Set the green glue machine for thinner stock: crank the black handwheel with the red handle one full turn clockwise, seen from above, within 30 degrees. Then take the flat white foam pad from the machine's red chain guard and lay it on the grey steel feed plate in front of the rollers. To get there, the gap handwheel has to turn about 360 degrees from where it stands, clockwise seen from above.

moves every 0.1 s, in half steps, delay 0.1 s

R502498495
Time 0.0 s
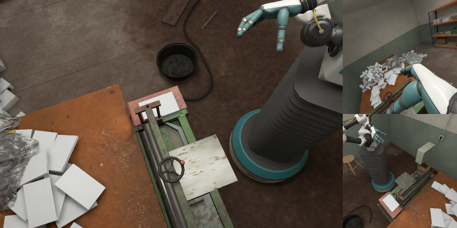C566 R559648372460550423412500547096t515488623i521606624m504606625r487607622l472604602e598641472

hold
Ri501500500r500489501l500498501
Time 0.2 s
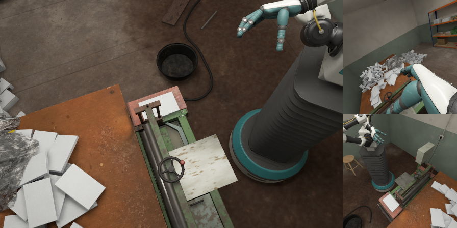C566 R559648372459550423412500547096t515488623i521606624m504606625r487607622l472604602e598641472

Ri502500500m501500500r500458494l502476507
Rm502500500r502436467l506446496
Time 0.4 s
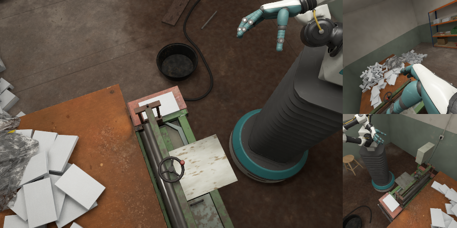C566 R559648372460550423412500547096t515488623i522605624m504606625r487600622l472603603e598641472

Rm502500500r503448447l507438468
Ri501500500r502475456l504462454
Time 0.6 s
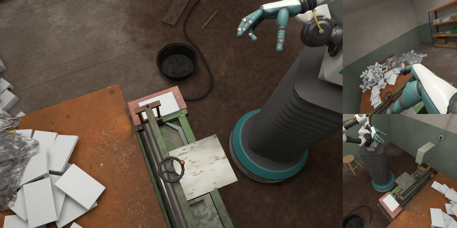C566 R559648372460550423412500547096t515488623i523605624m505606625r488551604l476564606e598641472

Rr501496479l502488462
Rr500500495l500500484
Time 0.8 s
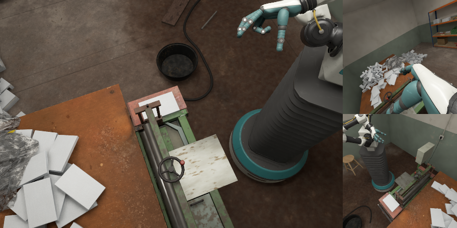C566 R559648372460550423412500547096t515488623i523605624m506606625r490539572l478538570e598641472

Rt500501500i500499500m500499500r500501495l501500494
R507502482497496493500t500505501i500492501m500495500
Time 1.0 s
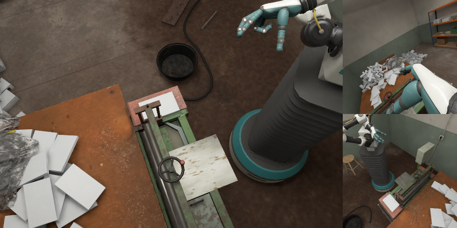C566 R559648372459550423412500547096t515488623i524605624m506606625r490539570l479538561e598641472

R513512464491492478500i500492501
R519522442482488464500t500508501i500493501m500495500
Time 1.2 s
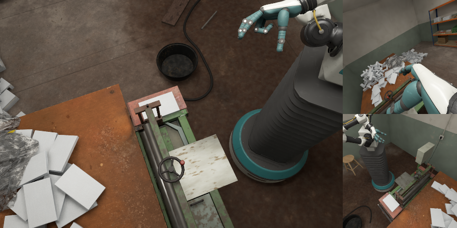C566 R560649370462550422411504545096t515491624i524600625m506603625r490540567l479539559e598641472

R526528428477486451500t500507501i500495500m500495500
R531530419473486442500t500506500i500495500m500495500
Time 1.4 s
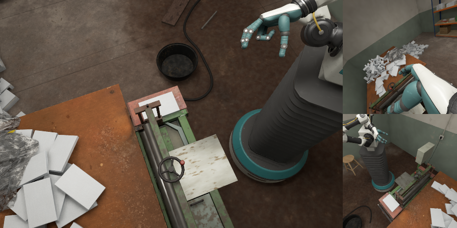C566 R562652365473549417411519541089t515495624i524597626m506601625r490540567l479539559e595640470

R534526421473488436500t500505500i500496500m500495500
R535520424472492434500t500504500i500496500m500495500
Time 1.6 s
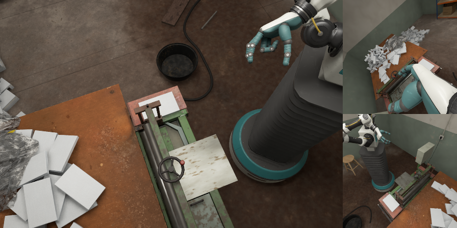C566 R566655357486545412415540534081t515499625i523593625m506597625r490540567l479539559e590640466

R535516429473494431500t500505500i500495500m500495500
R532510432475498430500t500505500m500495500
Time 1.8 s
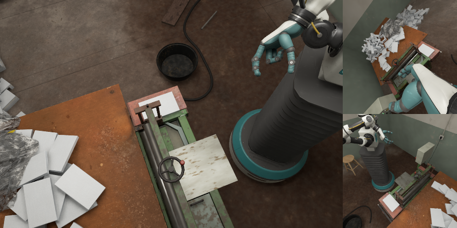C566 R569656350498538408426562528077t515501624i523591626m506594625r490540567l479539559e584640462

R525506435477500430500t500504500i500496500m500495500
R518500440477504431500t500504500i500495500m500495500
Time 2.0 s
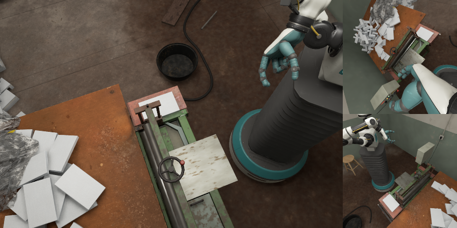C566 R573657343506530405444580521070t515504624i523588625m506591625r490540567l479539559e579641458

R515496444477506431500t500504500m500495500
R508492447479510431500t500504500i500495500m500495500
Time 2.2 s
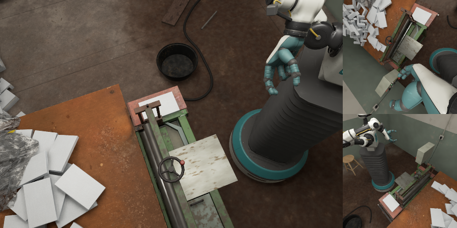C566 R574657337511520403465592515065t515506624i523585625m506588625r490540567l479539559e574643455

R502490449482510432500t500504500i500495500m500495500
R495486452484512431500t500504500i500495500m500495500
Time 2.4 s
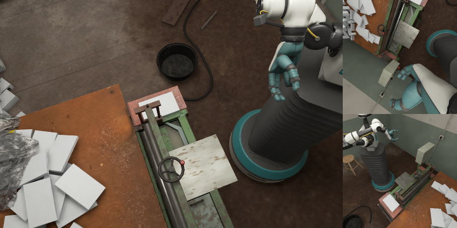C566 R575656332511511401488599509060t515509624i523582625m506585625r490540567l479539559e570645452

R488484455484514431500t500504500i500495500m500495500
R479482457484516431500t500504500i500495500m500495500
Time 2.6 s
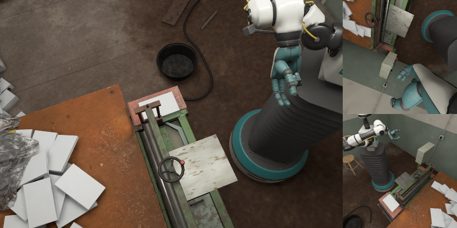C566 R574655328508503400512599504055t515511624i523579625m506582625r490540567l479539559e566648449

R472482460484516431500t500504500i500495500m501495500
R465484463484518431500t500504500i500495500m501495500
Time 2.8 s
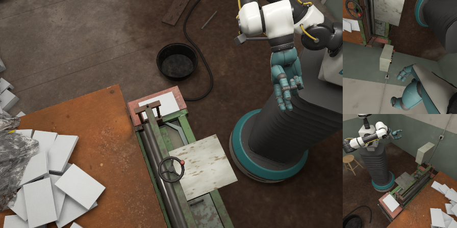C566 R571653324502496400536593497049t515513624i523576626m506579625r490540567l479539559e563651446

R457484466485518430500t500504500i500495500m500495500
R450486469486520432500t500504500i500495500m500495500
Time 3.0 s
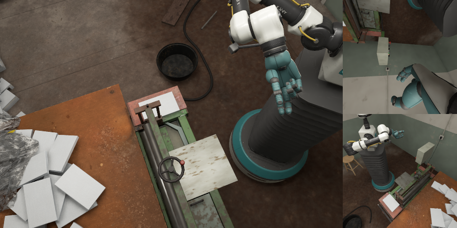C566 R567652321495491401556582490044t515516624i523573626m507576625r490540567l479539559e559656444

R442486470486520432500t500504500i500495500m500495500
R434490474486522432500t500505500i500495500m500495500
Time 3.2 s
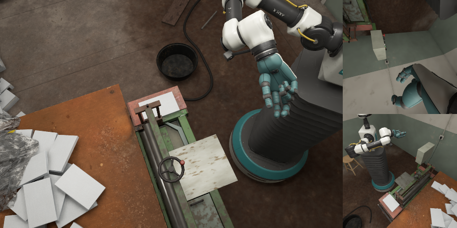C566 R561650318486489402573566482039t515518624i523570626m506573625r490540567l479539559e556660442

R430492478486522432500t500505500i500495500m500495500
R423496483486522432500t500505500i500495500m500495500
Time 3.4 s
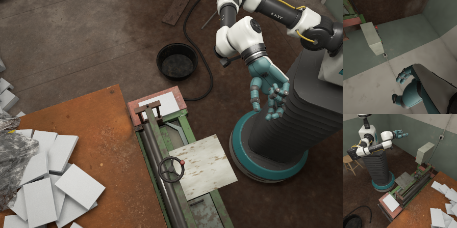C566 R554650316476490404585546474033t515521624i523567626m506570625r490540567l479539559e554665441

R418500487486522432500t500505500i500494500m500495500
R413506489486524432500t500505500i500494500m500495500
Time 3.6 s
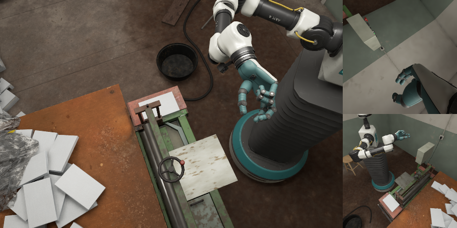C566 R545650314467492406591523466027t515524625i523564626m506567625r490540567l479539559e552670440

R410510493484524433500t500505500i500494500m500495500
R408516498484524433500t500505500i500494500m500495500
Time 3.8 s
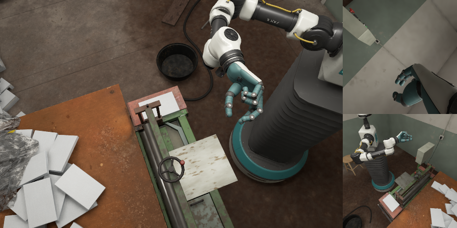C566 R536651314458497409591500458020t515527625i523560626m506564625r490540567l479539559e551675439

R405520501484524433500t500505500i500494500m500495500
R402526505484526433500t500505500i500494500m500495500
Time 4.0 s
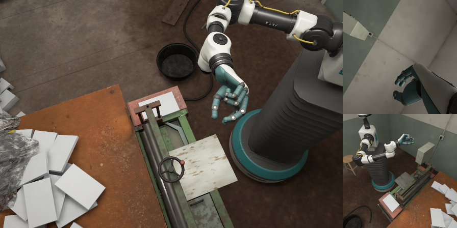C566 R526653314451503413584477451014t515529625i524556626m506560625r490540567l479539559e550681438

R404534508485526435500t500505500i500495500m500495500
R405540512483524435500t500505500m500495500
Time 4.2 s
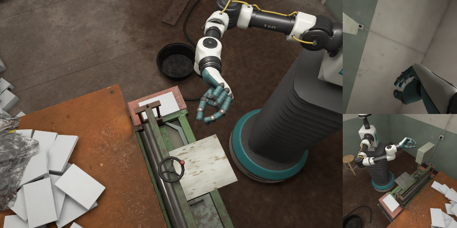C566 R516657315445511417572456446008t515532625i524553626m506557626r490540567l479539559e549687437

R406544514483524434500t500506500i500498499m500494500
R409552515482524432500t500506500
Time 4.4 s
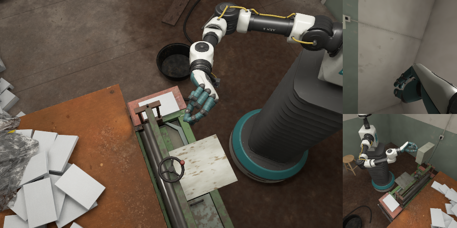C566 R506661317442519421556438444003t515535625i524551626m506554626r490540567l479539559e549693436

R413558515483524434500t500506500
R421564514483522434500t500502499i500499500m500499499
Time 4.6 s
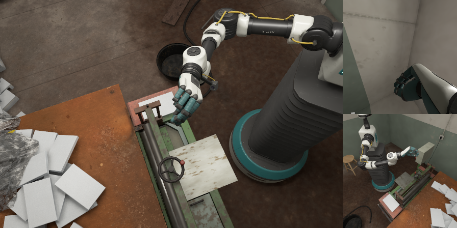C566 R497668319441528424535424445000t515539625i524550625m506551626r490540567l479539559e549699434

R426568514482522432500t500509497i499495499m499495498r500501498l500500499
R436574508482520432500t502519492i497490496m499491495r500500497l500500498
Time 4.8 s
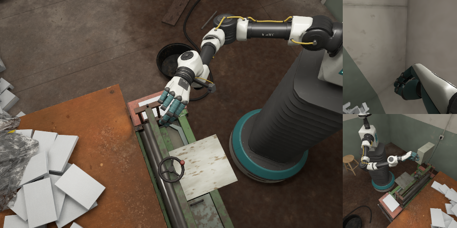C566 R489675320444537426512415448000t515540625i524551626m506551625r490540566l479539559e550704432

R445580504483520434500t503528486i496486493m499487492r500500497l501500497
R456584495484516433500t502519492i497491496m499492495r500500497l501501497
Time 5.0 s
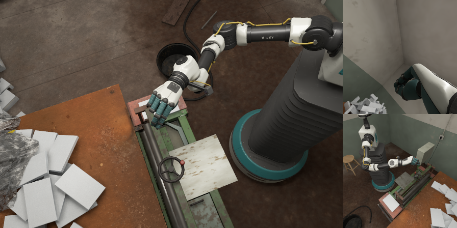C566 R482683321449545427488412454000t515543624i523549625m506549624r490540564l479539558e551710430

R469586487484514431500t501508497i498496498m500496498r500500497
R485588474485510430500t500497501i498502501m501502502r500500497l500500498
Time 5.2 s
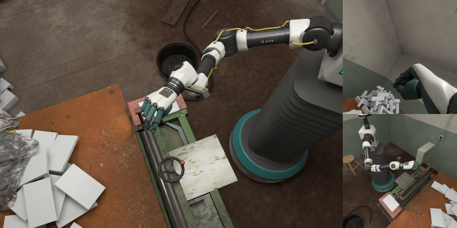C566 R478692320456553427465415460000t515547622i525548625m504547623r490540563l479539556e552716426

R500588463487506429500m501501501r500500497l500500498
R516586452487502429500i500499500l500501498
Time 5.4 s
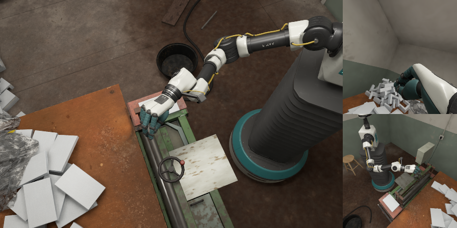C566 R477702318468558425444425466000t515544623i524551626m505549625r490540561l479539555e553722421

R533582440489498429500m500501500r500501499l500501499
R545572433491494434500t500499499r500502500l500501500
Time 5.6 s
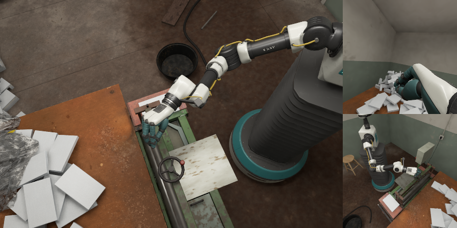C566 R479711312482561422427439469000t515544623i524551626m506549625r490540560l479540553e555727414

R552554434494492444500l500500501
R549536447495492457500
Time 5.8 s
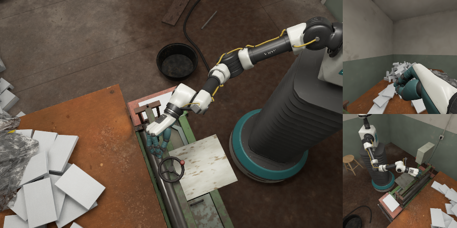C566 R484718305498560420416456468000t515543623i525550626m505549625r490541560l479541554e557731407

R539522459497492468500
R527510476498494481500
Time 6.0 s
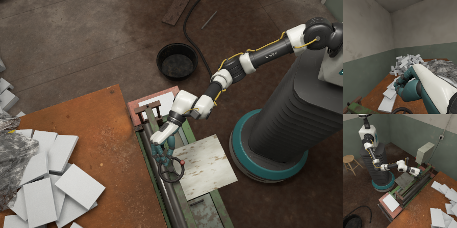C566 R489721300509559419412467467000t515543622i524550626m505549624r490542560l478540554e559733402

hold
hold
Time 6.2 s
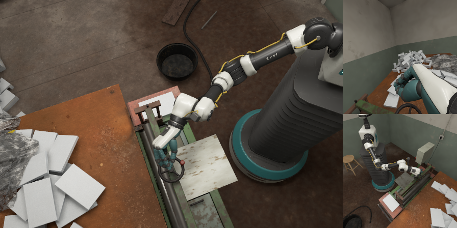C566 R491723298514558419411472465000t515543622i524550626m505549624r490542560l478540554e560733399

hold
hold
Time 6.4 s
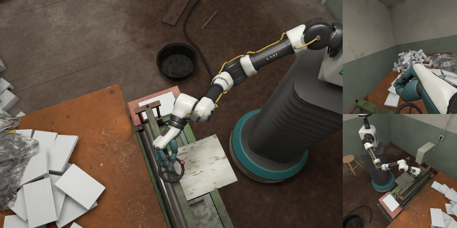C566 R491723298514558419410472465000t515543622i524550626m505549624r490542560l478540554e560733399

hold
R505494502
R505492502
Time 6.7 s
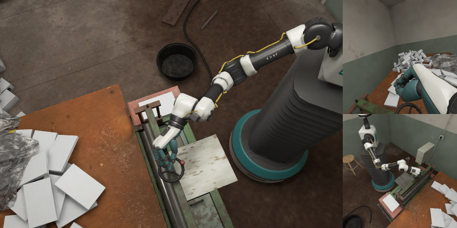C566 R491723298514558419411472465000t515543622i524550626m505549624r490542560l478540554e560733399

hold
R505494502
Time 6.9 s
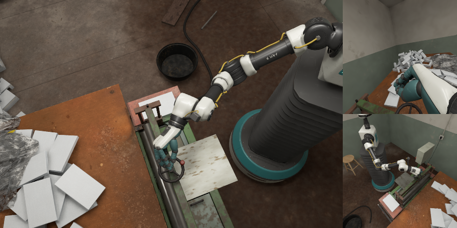C566 R491722298514558419411472465000t515543622i524550626m505549624r490542560l478540554e560733399

hold
hold
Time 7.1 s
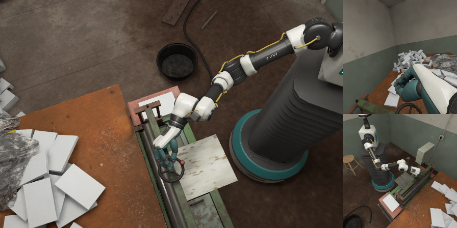C566 R492722298514558419411472465000t515543622i524550626m505549624r490542560l478540554e560733399

R526508500
R548524501
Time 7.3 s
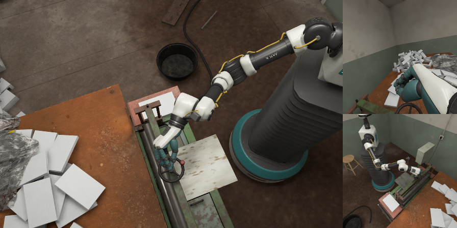C566 R492722298513558419411472465000t515543622i524550626m505549624r490542560l478540554e560733399

R565542500i499499499
R566552502
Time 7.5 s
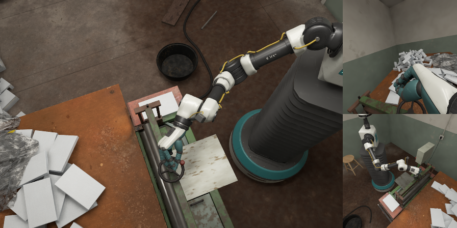C566 R497726298513558420411472465000t515543622i524550626m505549624r490542560l478540554e561736402

R552562500
R532566499
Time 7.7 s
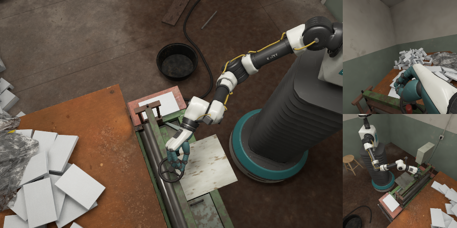C566 R503731298513558419411472465000t515543622i524550625m505549624r490542560l478540554e564740405

R515562500
R507554501
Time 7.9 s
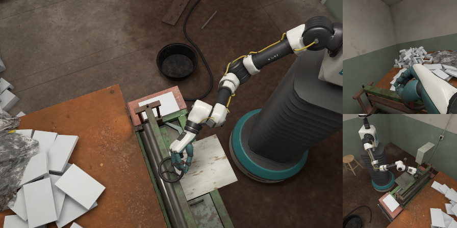C566 R506738298513558419411472465000t515543622i524550625m505549624r490542560l478540554e567744406

R503542501
R504530498
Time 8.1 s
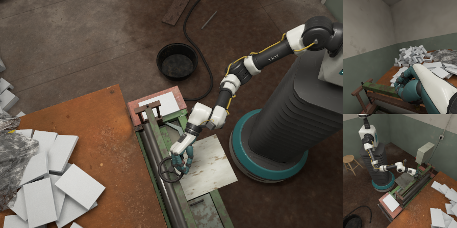C566 R506744298513558419411472465000t515543622i524550625m505549624r490542560l478540554e569746407

R508518492
R511508485m500500501r500499501
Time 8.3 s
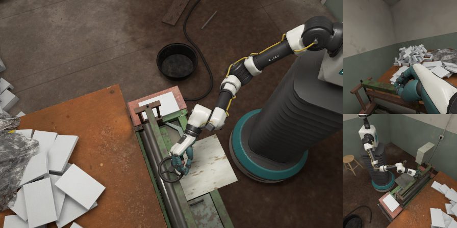C566 R506747298514558419411472465000t515543622i524550625m505549624r490542560l478540554e570747407

R512502471m500500501
R509498459m501500500
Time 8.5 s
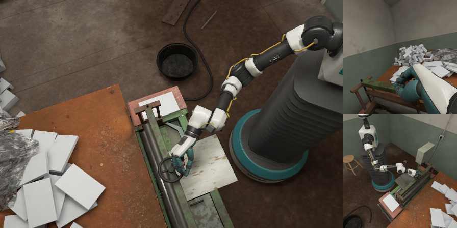C566 R506748297513558419411472465000t515543622i524550625m505549625r490542560l478540554e571748406

R499496451m500500499
R489496448
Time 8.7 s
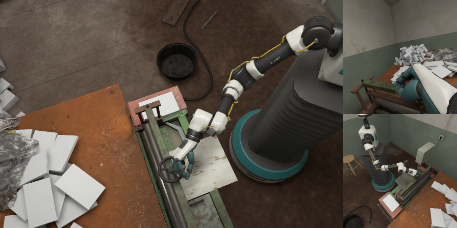C566 R507748293514558420411472465000t515542622i524550625m506549625r490541560l478540554e572748401

R479494450
R470494454m500500501
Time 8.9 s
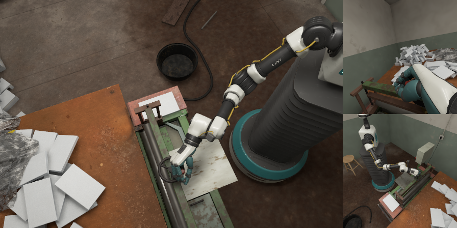C566 R505748288514558420410472465000t515542622i524550625m505549624r490541560l478540554e573748395

R461490464
R456490473
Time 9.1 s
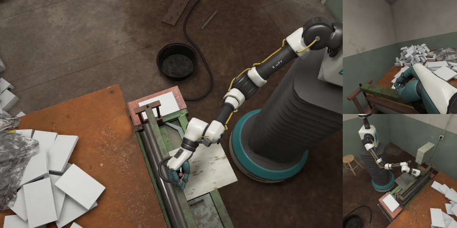C566 R501749284514558419410472465000t515542622i524550625m505549625r490541560l478540554e573746389

R451492488t500503499i499496499m500499499
R444492502t499503500m500499500
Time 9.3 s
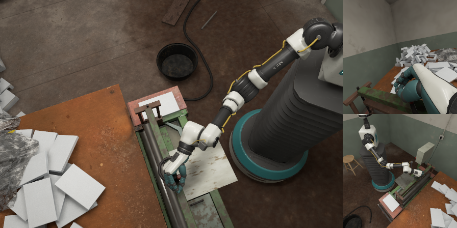C566 R498748281514557419411472465000t516540623i524550625m505549625r490541561l478540554e572743384

R441492521
R438492539
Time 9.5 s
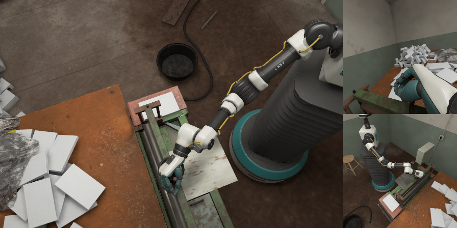C566 R493748279513558419410472465000t517540623i524549625m505548625r490541561l478540554e570739380

R447494549
R460492550
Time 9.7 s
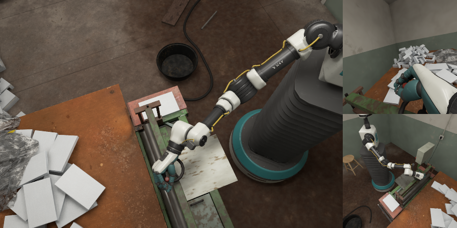C566 R487748283513558419410472466000t516540624i524549625m505548625r490541561l478540554e567736380

R477494547m501499499
R487494551
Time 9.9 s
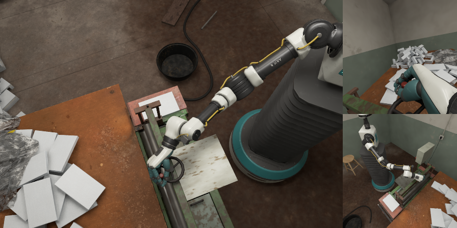C566 R483748288513557419410472465000t516540624i524549625m505548625r490541561l478540554e564733382

R498494555500500500500
R506494560t500513495i498492497m499495497
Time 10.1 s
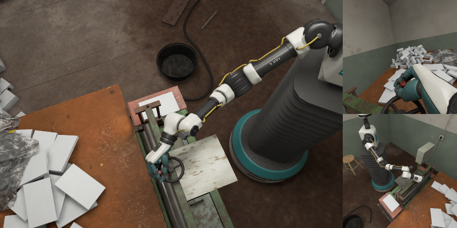C566 R482748292513558419410472465000t516540624i524551626m506548625r490541561l478540554e563734386

R521494559t502523490i495484493m498490494r500501499
R534494555t502525488i493479490m498488492r500501498l500501498
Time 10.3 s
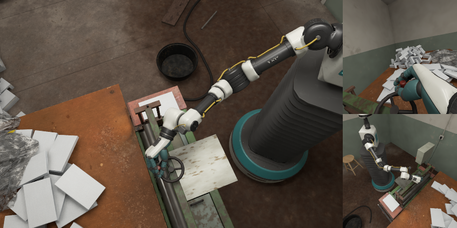C566 R481748298513558419410472466000t516543623i526552626m506548625r490541561l478540554e562735393

R546496546t502524488i493484493r500501497
R548498536i493486494m497489493l500501498
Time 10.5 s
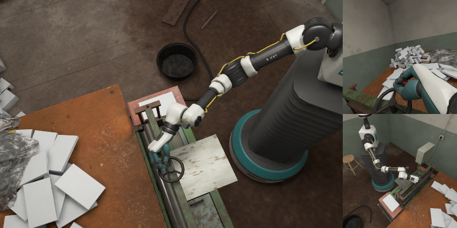C566 R485748303513558419410472466000t517546622i525549625m508547624r490542559l478541553e562737400

R553500523r499501498l500501498
R558498514i494485493r499501498
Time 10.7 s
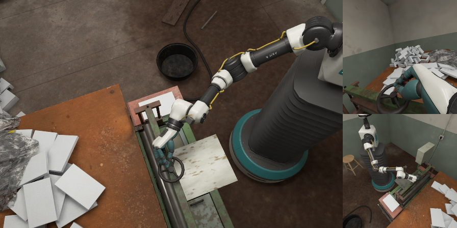C566 R489748306513558419410472466000t516546622i524550626m506547624r490542558l478541552e563738407

R560496503i495485493
R560494492t503522489
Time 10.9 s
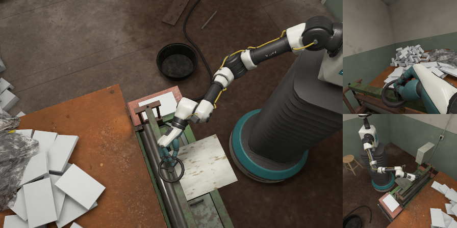C566 R494748307513558419410472465000t516547622i526547625m506547624r490543556l478542551e564740413

R558494478t502519491i494490495m499490494r500501499l500500499
R552494465t501510495i497493497m499494497r500501498l500501498
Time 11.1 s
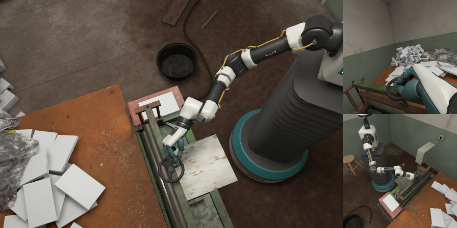C566 R499748307513558419410473466000t515547622i524548625m506547624r490543556l478542551e565742415

R542492456t500501499i499496499m499499500r500501498
R530490453t499496500i501500500m499502501r500501499
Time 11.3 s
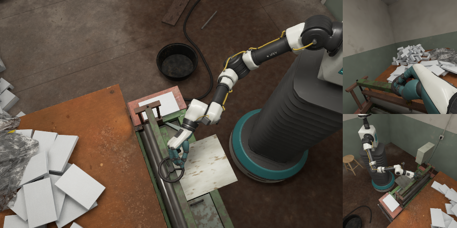C566 R504749304513558419410473466000t515547622i524550625m505547624r490543554l477543549e568744414

R518492460r500499503l501498502
R510492472m500502501r500499504l501498504
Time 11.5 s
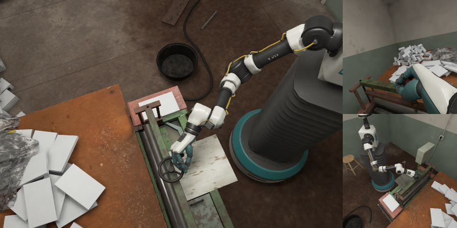C566 R506748299513557419410472466000t515545622i525550626m505548624r490544554l477543549e570747410

R503488488r500498505l501498504
R502476499l501499503
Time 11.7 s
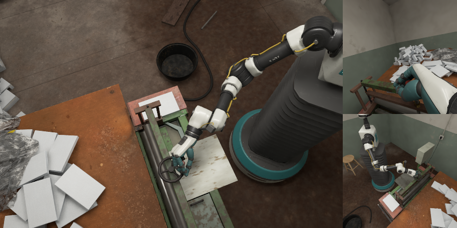C566 R506748297513558419410472466000t515544622i525550626m505549625r490542557l478541552e571748406

R502458504r500499503l501499502
R502444504
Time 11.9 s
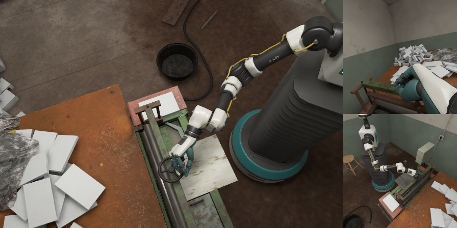C566 R506746297513557419410472465000t515544622i525550626m505549625r490541559l478541553e571747406

R503434501
R502430499
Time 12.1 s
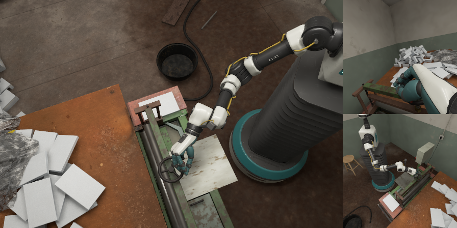C566 R506740297513557419410472465000t515544622i525550626m505549625r490541560l479540554e569746406

R502440499
R503456501
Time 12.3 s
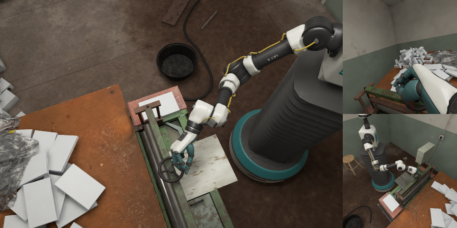C566 R506734297513557419410472465000t515544622i525550626m505549625r490541560l479540554e567744406

R503476501
hold
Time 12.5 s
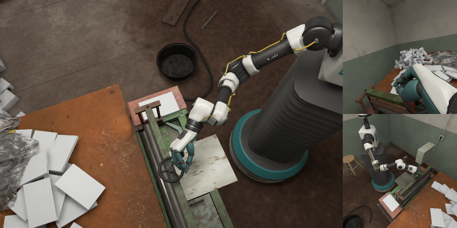C566 R506730297513558419410472465000t515544622i525550626m505549625r490541560l479540554e566742405

Rt499498501
R504496500i499499500
hold
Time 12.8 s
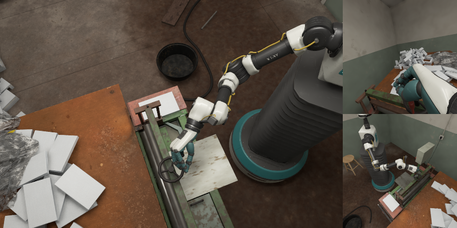C566 R506730297513558419410472465000t515544622i525550626m505549625r490541560l479540554e565742405

R508492508502504499500t499493501i501503501m499506502r500500501l500500501
R512488517506510498500t499476504i503522504m500526506r500500502l500500502
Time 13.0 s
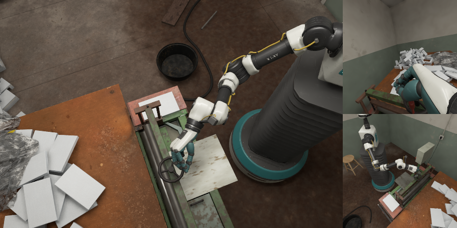C566 R506730297513558419410472466000t515544622i525550626m505549625r490541560l479540554e565742405

R518486532512518497500t498455503i504544502m500547505r500501503
R526488545516526496500t500452500i499548498m501546501r500501503l500500502
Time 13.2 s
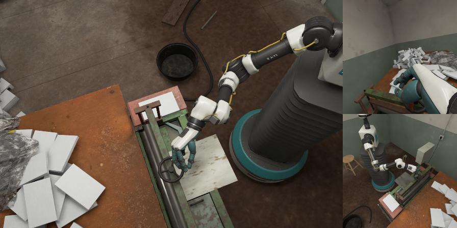C566 R507729299511559420409474469018t514530625i527562628m504564629r490541562l478540556e565742406

R529496557517532495500i499530496m501529497r500500502l500500502
R528506566517536493500t501482496i496517495m501517495r500500502
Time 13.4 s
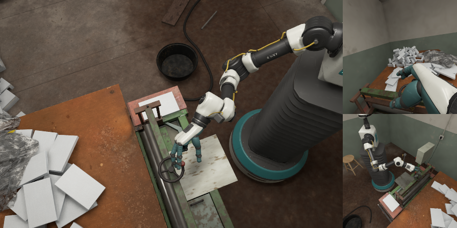C566 R509728304504564423406477476083t514498625i527595627m505596630r490542563l478540557e566742409

R525520570515538494500i498507498m501508497r500499501l500500502
R522530573515540494500r500499501
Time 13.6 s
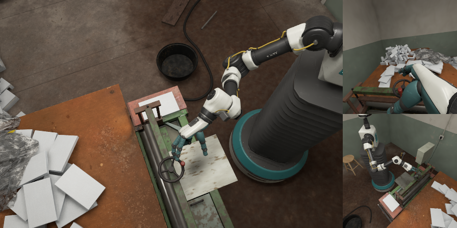C566 R511730311496568427403480487096t514489623i525603625m505605627r490542564l478540558e566743413

R516542574515540494500t501499500m501501499r500499501
R508550575514540492500t501501501i499500500m501499499l501499501
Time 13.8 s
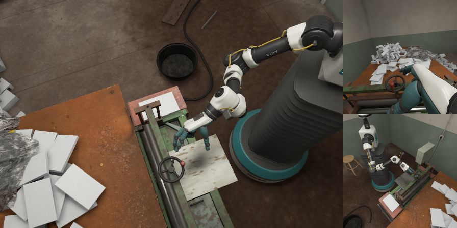C566 R513733319488571431402483500096t514487622i525606624m506607626r490541565l478540559e567744417

R502558577512540493500
R497562580512540493500
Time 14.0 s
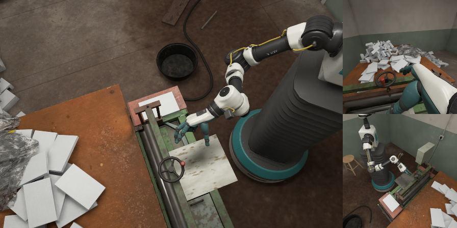C566 R513739326480574436402485513096t515487623i524606624m506606625r490541565l478539559e569745421

R494568583512540493500
R492570584510540493500
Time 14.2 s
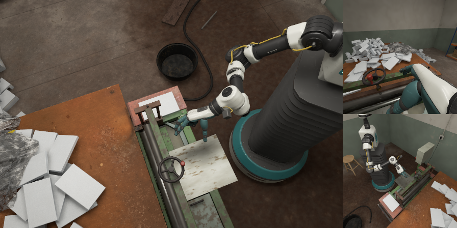C566 R512745335474577442404487526096t515488623i524606624m506606625r490541566l479539560e571745425

R491570586510542493500
R490570589510542493500
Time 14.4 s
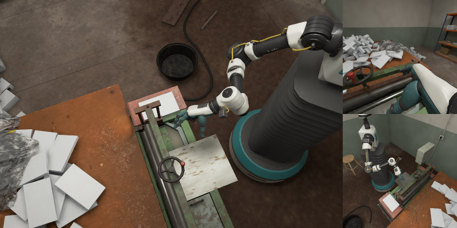C566 R511753343468579448408488538096t515488623i524606624m507606625r490541566l479539560e572745430

R488572590508540494500
R484572590507538497500
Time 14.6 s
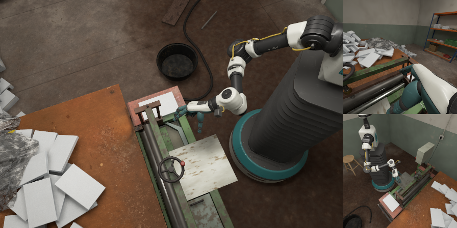C566 R509760353463582456414488550096t515488623i524606624m507606625r490541566l479539560e574745434

R480572591507538497500
R476570591507536497500
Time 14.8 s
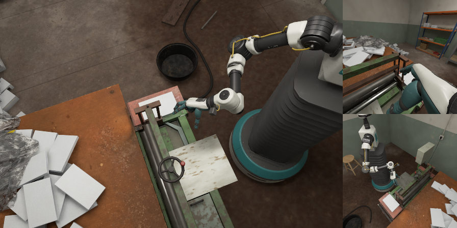C566 R507767362458583463422488561096t515488623i524606624m507606625r490541566l479539560e574744438

R470568589505534496500
R464566589503532497500
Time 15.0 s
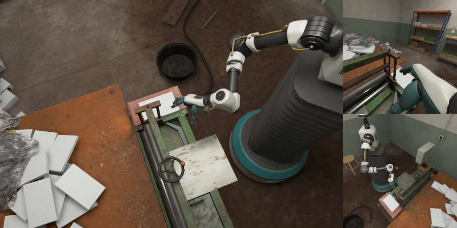C566 R504775372455584470429488570096t515488623i524606624m507606625r490541566l479539560e575743442

R460564589503530497500
R455562589503530497500
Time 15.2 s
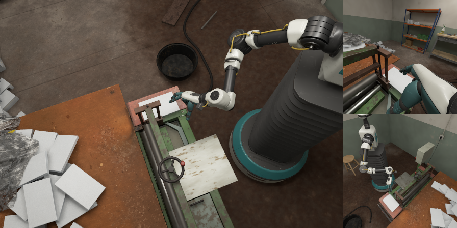C566 R501781381453585475437488577096t515488623i524606624m507606625r490541566l479539560e574740445

R455560589501528497500
R456560590499526498500
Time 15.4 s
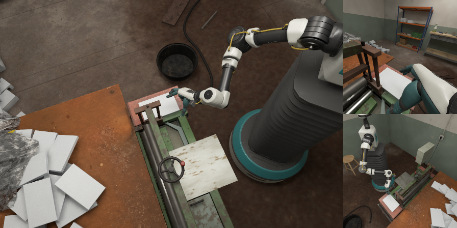C566 R496788390452586480445488583096t515488623i524606624m507606625r490541566l479539560e574738446

R457558583499524498500
R461556573498520496500
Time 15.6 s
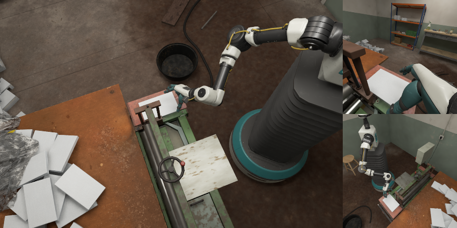C566 R491794399451586484452489587096t515488623i524606624m507606625r490541566l479539560e573737447

R470550547497514499500
R479542518
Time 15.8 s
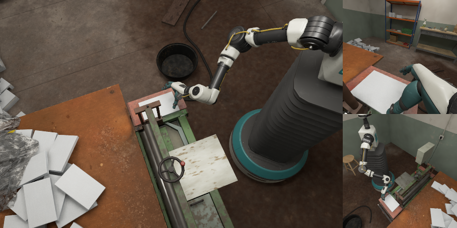C566 R487800406451586487458490590096t515488623i524606624m507606625r490541566l479539560e574738447

R490530496
hold
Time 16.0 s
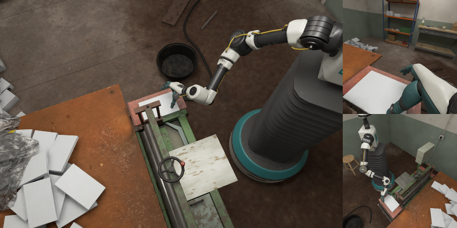C566 R485804407451586487459491591096t515488623i524606624m507606625r490541566l479539560e575741444

hold
hold
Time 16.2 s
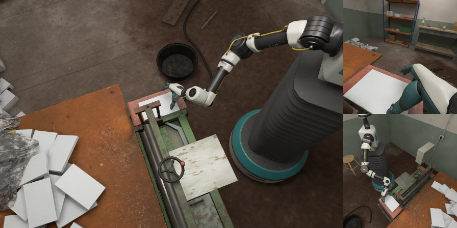C566 R485806407451586487459490591096t515488623i524606624m507606625r490541566l479539560e576744442

hold
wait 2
R502498495
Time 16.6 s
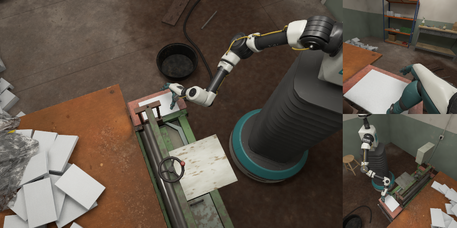C566 R485805407451586487459490591096t515488623i524606624m507606625r490541566l479539560e576744442

hold
hold
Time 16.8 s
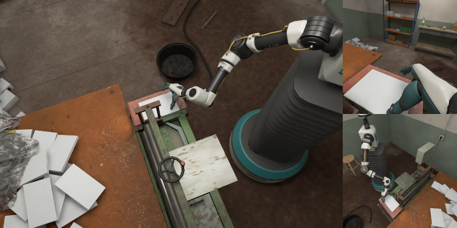C566 R485806406451586487459490591096t515488623i524606624m507606625r490541566l479539560e576744442

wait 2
Rt500497499i500504498m500502499r500500502
Rt500489495i499511494m499509495r499499512l500499505
Rt500482490i498518489m498515491r497523541l499506529
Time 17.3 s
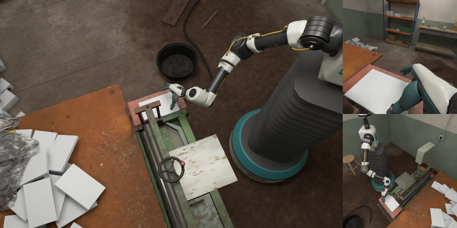C566 R485806406451586487459490591096t515487623i524606624m507606625r490540566l479539560e576744441

Rt500480486i498522484m498516489r494564546l494540545
Rt502486488m498515488r498583526l488578525
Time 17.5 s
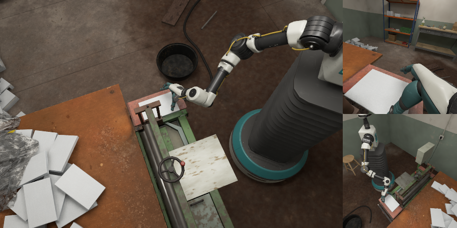C566 R485806406451586487459490591096t515477618i523613621m506614621r489541582l479537569e576744441

Rm499511491r500564502l490576499
Rt500497497l496546482
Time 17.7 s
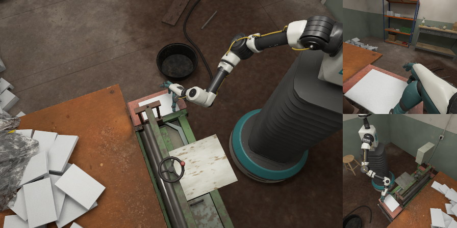C566 R485806406451586487459490591096t516466610i521626611m504624613r485595616l473575606e576744441

Rt497499499i500501498r501514493l501517485
R499500498t498504503i500492506m500494505r500498503l504493506
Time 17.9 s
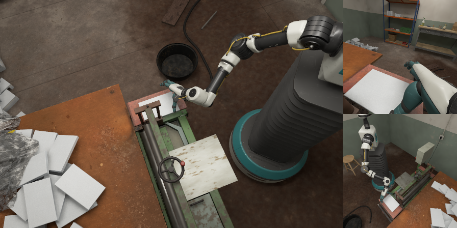C566 R485806406451586487459490591096t517464607i521629608m504630609r487623609l468618591e576744441

R490524491t499512509i500487510m500488510r500491508l503489510
R482552484500498500500m500488510
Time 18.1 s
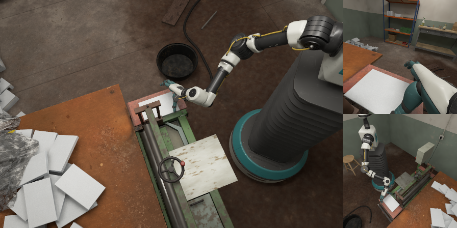C566 R485806406451586487459490591096t515464607i521628608m504629609r487627607l470621588e576744441

R482558484t500511508i500488509m500488509r500488508
R486546487i500489507m500488507r500495503l500496503
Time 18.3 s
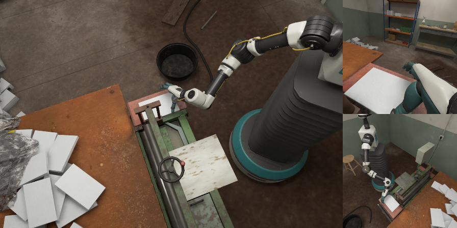C566 R483811405451586487459491591096t515473614i521619616m504620617r487618615l472611597e578748435

R492528492t500505502i500494503m500494503r500495503l500496503
R498516496t500499500i500496502m500497501r501500500l500496503
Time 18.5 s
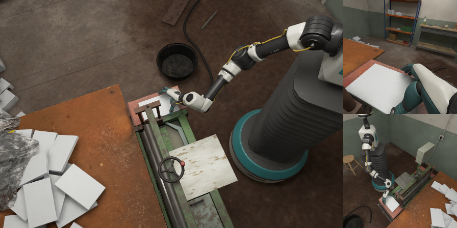C566 R481816404451586487458490590096t515477617i521613621m504614622r487613618l472610599e579751430

R501510497t499497497i500498500m500498500r500499500
Rt498500499i500496501m500497500r500499500l500496503
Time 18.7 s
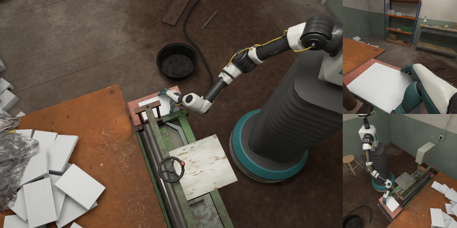C566 R481817403451586487458490590096t516476617i521610622m504614622r488613618l472609599e579752427

Ri500498501m500498500l499496503
R501504497497500499500t499504501i500496502m500496501
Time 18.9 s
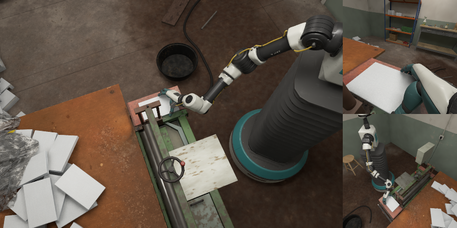C566 R481818404451586488459489590096t515475615i521609622m504613622r488612618l473609599e579752426

Rt499504502m500497502
R501502497t500504502i499495502m500496502l498496502
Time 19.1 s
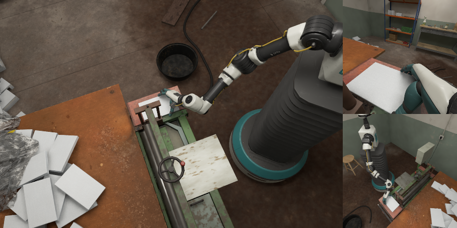C566 R480818404451586488459489590096t515476616i522609623m504612622r488612618l473609599e579752426

Rm500496502
Rt500503502i500494503m500496502
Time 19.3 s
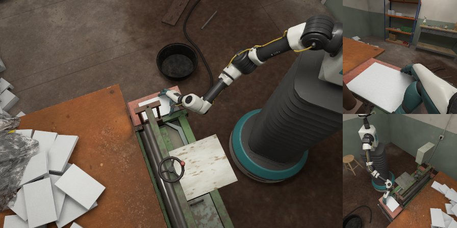C566 R480818404451586488459489590096t515478617i522608623m504611623r488612618l473608600e579752426

Rt500503502m500496502
Rt485505500i501502499m500494501r499495502l498501500
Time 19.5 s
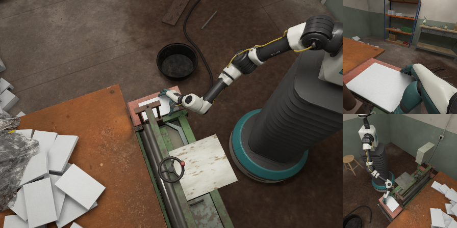C566 R480818404451586488459489590096t515479618i521607624m504610623r488612618l473606601e579752426

Rt484511502i501502499
Ri502502499m500496500r499495502
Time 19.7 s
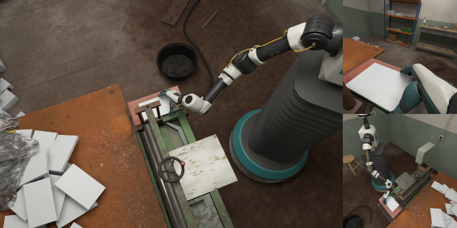C566 R480818404451586488459489590096t513480618i522606624m504609624r487611619l473606601e579752426

Rt493509502i502502499r500494501
Rt495508502i500502499l500498501
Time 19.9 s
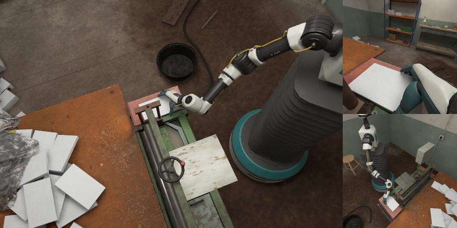C566 R480818403451586487459490591096t506483619i523608623m504608624r487608620l471608600e579752426

Rt496505501i499502499m500495501r501495501
Ri499502499
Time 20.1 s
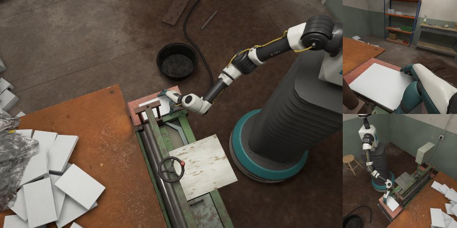C566 R480818403451586487459491591096t506484620i523609622m504608624r487607620l471608600e579752426

R503504501i500502499m500498501r500497501
Ri500502499r499499501l499500500
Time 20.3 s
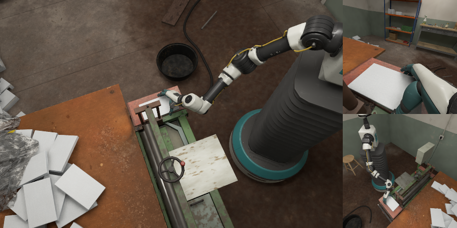C566 R480818403451586487459491591096t506484620i523611621m504606624r487605620l472606601e579752426

hold
Ri500502499l499499501
Rt498504501i500502499m500497501
Rt499504501m500496500
Rt500505502i500503499l500501500
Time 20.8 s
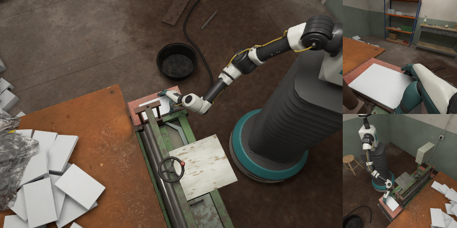C566 R480817403451586487459490591096t505485620i523614620m504606625r487606621l471606601e579752426

R502500504m500497500
R502492504i500502499
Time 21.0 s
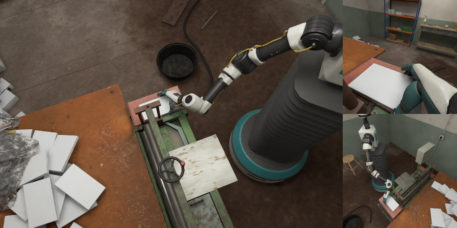C566 R480818403451586487459490590096t506485621i523616620m504605624r487606621l471606601e579752426

R502478510
R503462516i500502499
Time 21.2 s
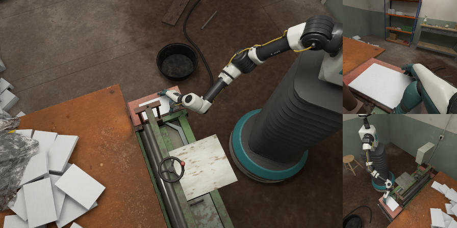C566 R480817403452586487458491590096t507485621i523616619m503605624r487605621l471606601e579752427

R508452523t500504502
R512454523t501504502i500502499
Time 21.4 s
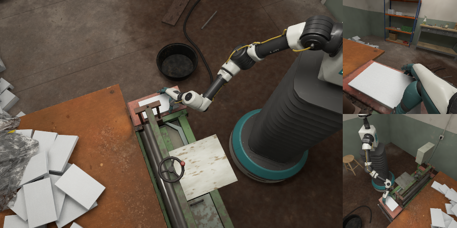C566 R480813405451586487459491591096t506486621i523618619m503605624r486605621l472606601e578750431

R511470515t502504502i500502499
hold
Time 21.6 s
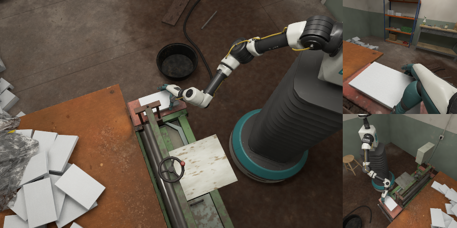C566 R482809408451586487459491590096t507485621i523619618m503605624r486605621l472606601e577747437

Ri500502499
hold
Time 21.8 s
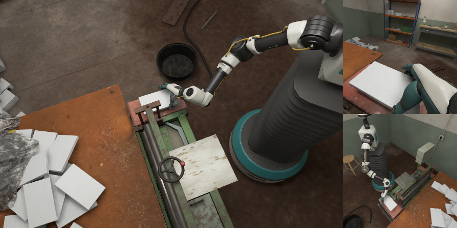C566 R482809408451586486459491591096t509486622i523620617m503605624r486605621l472606601e576745439

hold
R523498508503504501500
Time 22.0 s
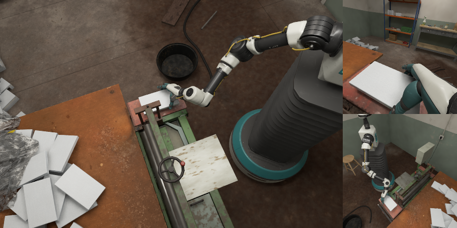C566 R482809408451586487458491590096t509486622i523621617m503605624r486605621l472606601e576745439

R546500517503510501500
R574504525503514501500
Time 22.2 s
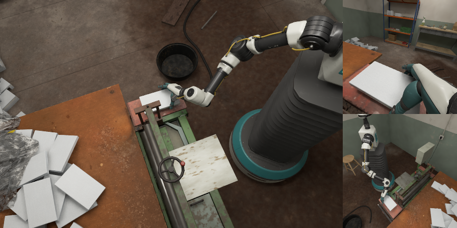C566 R484809409451586488460490591096t509486622i523621617m503605624r486605621l472606601e577745440

R590504527503514501500
R606504518504514500500
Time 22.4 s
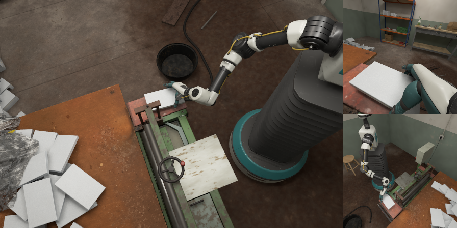C566 R491810412450586491465489593096t509486622i523621617m503605624r486605621l472606601e579745443

R611502501503512501500
R606500468
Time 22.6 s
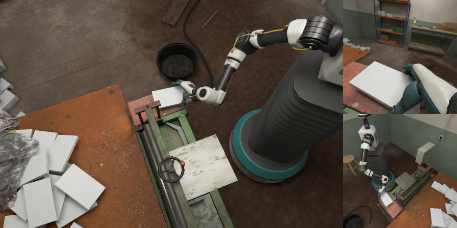C566 R502810414449586495469488594096t509486622i523621617m503605624r486605621l472606601e582745448

R592498441
R574496414497500499500
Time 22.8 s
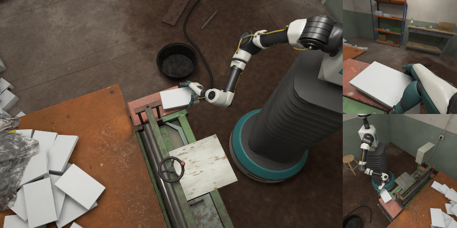C566 R512810411449586496471487595096t509486622i523621617m503605624r486605621l472606601e588748450

R558496401497496499500
R545496392497494499500
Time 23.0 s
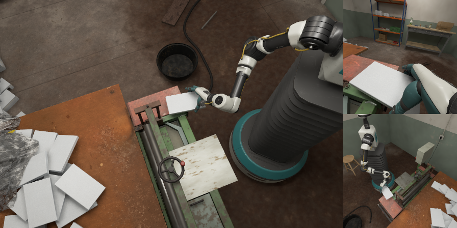C566 R519810402449586495471488595096t509486622i523621617m503605624r486605621l472606601e594754445

R535496389497494499500
R528496386497494499500
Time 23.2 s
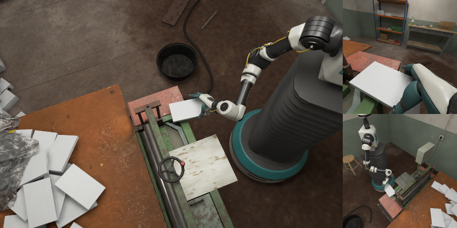C566 R523810391450586493469489594096t509486622i523621617m503605624r486605621l472606601e600760437

R522496384499494498500
R521496385500494500500
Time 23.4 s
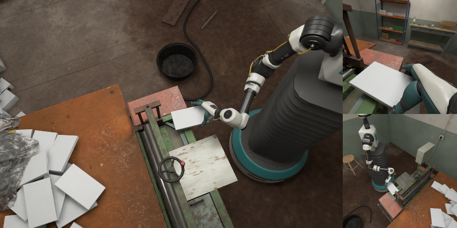C566 R526810380450586492467490594096t509486622i523621617m503605624r486605621l472606601e604765427

R519494386498494501500
R519494386498494501500
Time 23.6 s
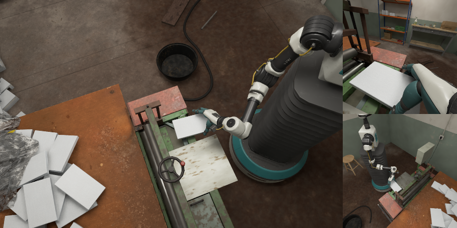C566 R528810369450586491465490593096t509486622i523621617m503605624r486605621l472606601e607767416

R521492385498494501500
R523492386
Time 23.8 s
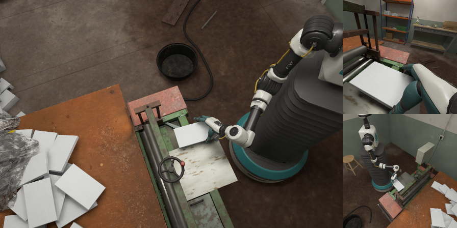C566 R529809357451586490463490592096t509487622i523621617m503605624r486605621l472606601e609768405

R526492387500496500500
R528492386500496500500
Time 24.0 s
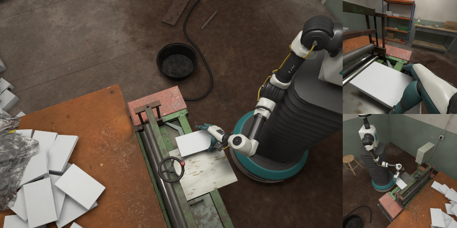C566 R532809346451586489462490592096t509487622i523621617m503605624r486605621l472606601e611767395

R527494391
R525500405498496501500
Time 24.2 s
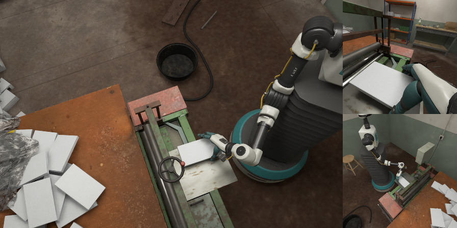C566 R534808335451586489461490592096t509487622i523621617m503605624r486605621l472606601e613765384

R521510426
R512524458
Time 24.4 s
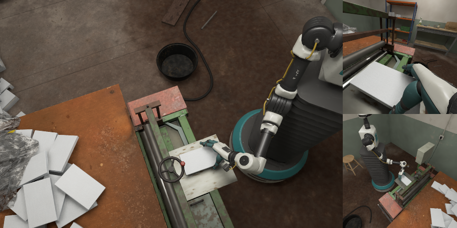C566 R536809325451586488460490591096t509487622i523621617m503605624r486605621l472606601e613761375

R506532484
R503536501
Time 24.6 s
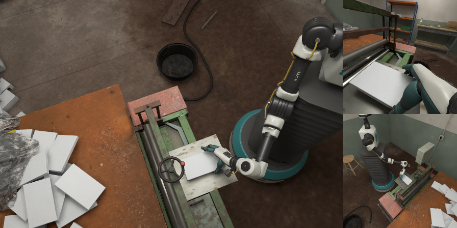C566 R537812321451586488460490591096t509487622i523621617m503605624r486605621l472606601e613759370

R503530503
R501520502
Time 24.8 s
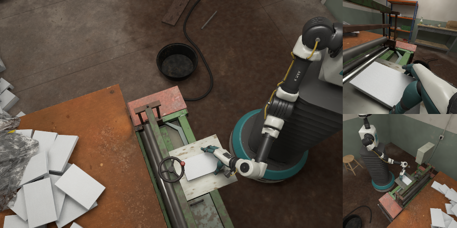C566 R537816322451586487460490591096t509487622i523621617m503605624r486605621l472606601e613758369

R502510499
R502504499
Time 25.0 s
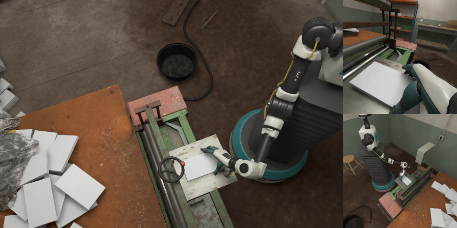C566 R537818322451586487460490591096t509487622i523621617m503605624r486605621l472606601e612758369

R503500501
hold
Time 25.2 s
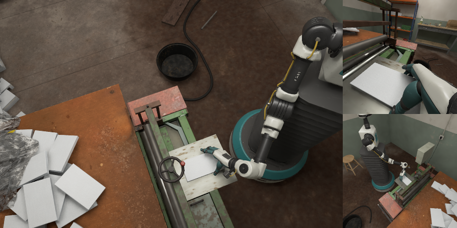C566 R537818321451586487460490591096t509487622i523621617m503605624r486605621l472606601e612757368

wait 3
R502496504
R502496506
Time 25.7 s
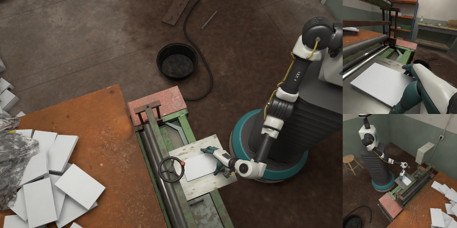C566 R537818322451586487460491591096t509487622i523621617m503605624r486605621l472606601e612758368

hold
hold
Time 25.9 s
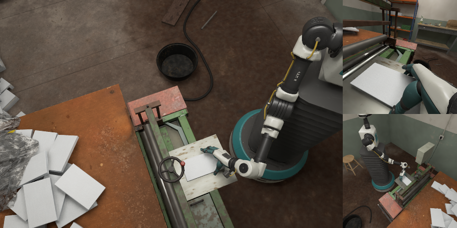C566 R537818322451586487460491591096t509487622i523621617m503605624r486605621l472606601e612758369

hold
Rt500501500i500501499m500499500
Rt500499500i500501500m500501500
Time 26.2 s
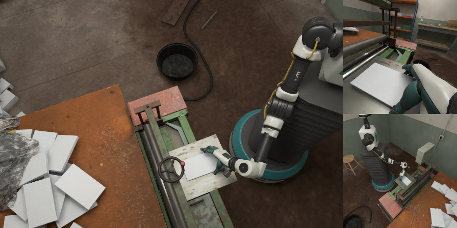C566 R537818322451586487460491591096t509487622i523621617m503605624r486605621l472606601e612758369

R502494499t500498499i500502498m500502500r500502500l501500500
R502492499500500500500t500495497i500505496m500504499r500505499l500504497
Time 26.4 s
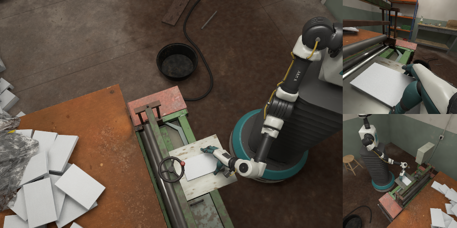C566 R537818322451586487460491591096t509486622i523620617m503605624r486605621l472606601e612758369

Rt501491495i500507494m500512494r500513493l500510493
R503492501t503485492i499510490m500517489r501521486l498517484
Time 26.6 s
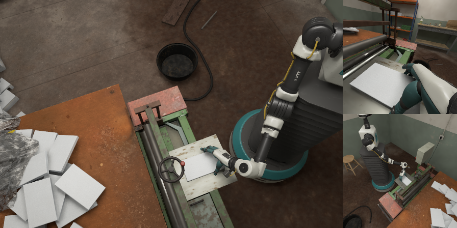C566 R537818322451586487460490591096t509484621i523622615m503607624r486607621l472606601e612758369

R503492501t505484489i499506493m501514490
R503490501t505490493i499501497m501509493l498510490
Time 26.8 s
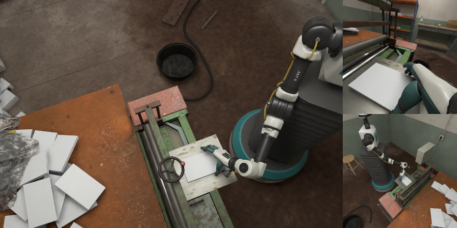C566 R537818322451586487460491591096t510477617i523628611m503617619r487617615l472614595e612758369

R510484502t503495495i499498501m501506495r500504497
R518474506t502499498
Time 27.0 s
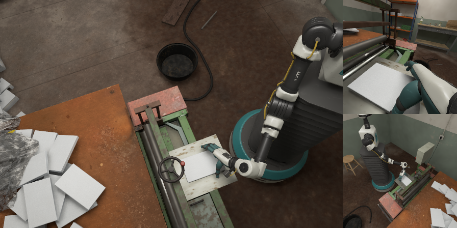C566 R537817322451586487460491591096t514467611i522630607m504624613r487627608l471621588e613758369

R525458507t498500498i499499501
R530444509t500500499
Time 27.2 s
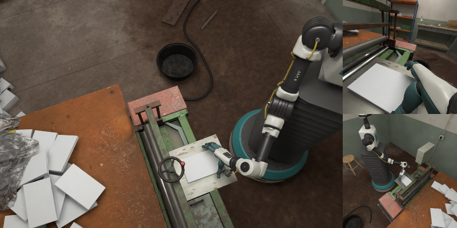C566 R539815322451586487460491591096t515466610i521629608m504627611r487628607l470623586e614759371

R534430509t500500499i500499500
R539424510
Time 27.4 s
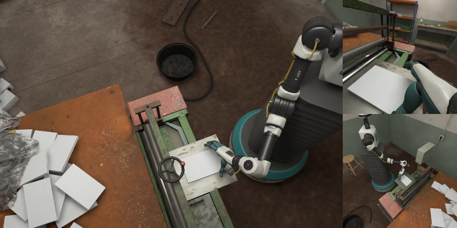C566 R541810323451586487460491591096t514466609i521628609m504628610r487628607l470624585e617761373

R536428508
R530436509
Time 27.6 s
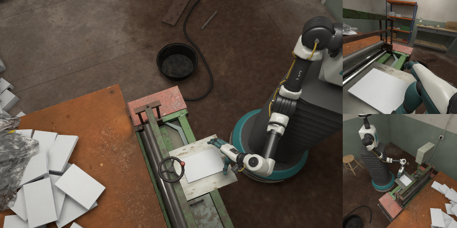C566 R545803324451586487460491591096t515466608i521627609m504628610r487628607l470624585e620762375

R522454506
R515468505
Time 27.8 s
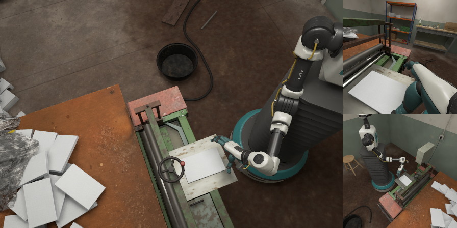C566 R548797325451586487460491591096t515466608i521627609m504628610r487628607l470624585e623763375

R510482502
hold
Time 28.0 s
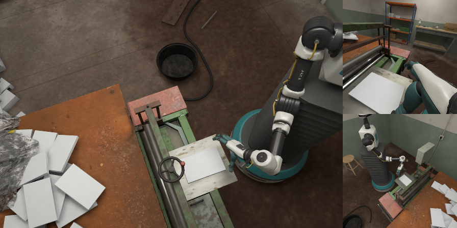C566 R549793325451586487460491591096t515466608i521627609m504628610r487628607l470624585e624763376

hold
hold
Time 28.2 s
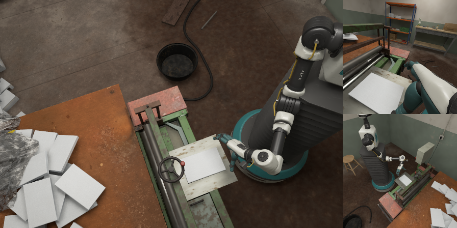C566 R550793325451586487460491591096t515466608i521627609m504628610r487628607l470624585e624763376

hold
hold
R501498497
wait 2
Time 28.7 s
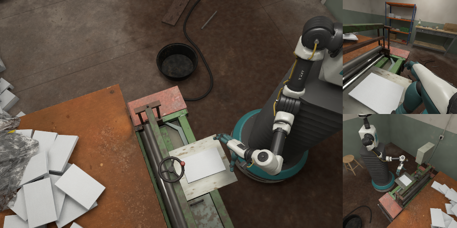C566 R550793325451586487460490591096t515466608i521627609m504628610r487628607l470624585e624763375

hold
R503496501
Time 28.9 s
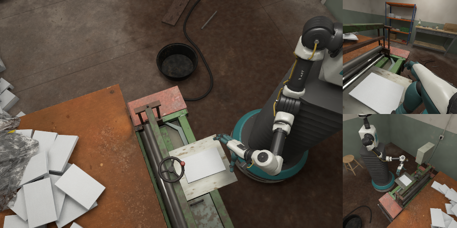C566 R550793325451586487460490591096t515466608i521627609m504628610r487628607l470624585e624763375

hold
hold
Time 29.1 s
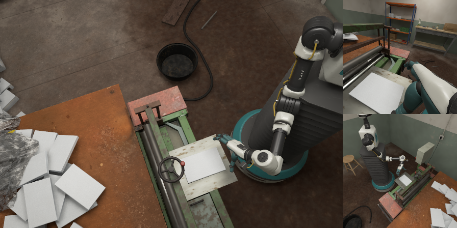C566 R550793325451586487460491591096t515466608i521627609m504628610r487628607l470624585e624763375

hold
hold
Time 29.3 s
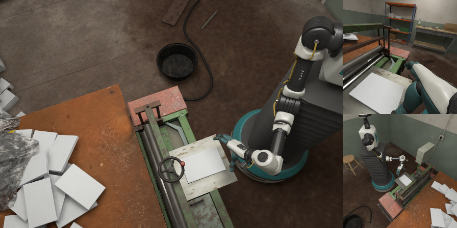C566 R550793325451586487460491591096t515466608i521627609m504628610r487628607l470624585e624763375

hold
hold
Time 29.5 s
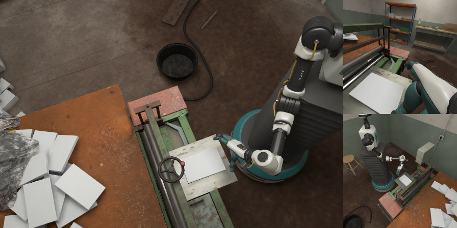C566 R550793325451586487460491591096t515466608i521627609m504628610r487628607l470624585e624763375

done
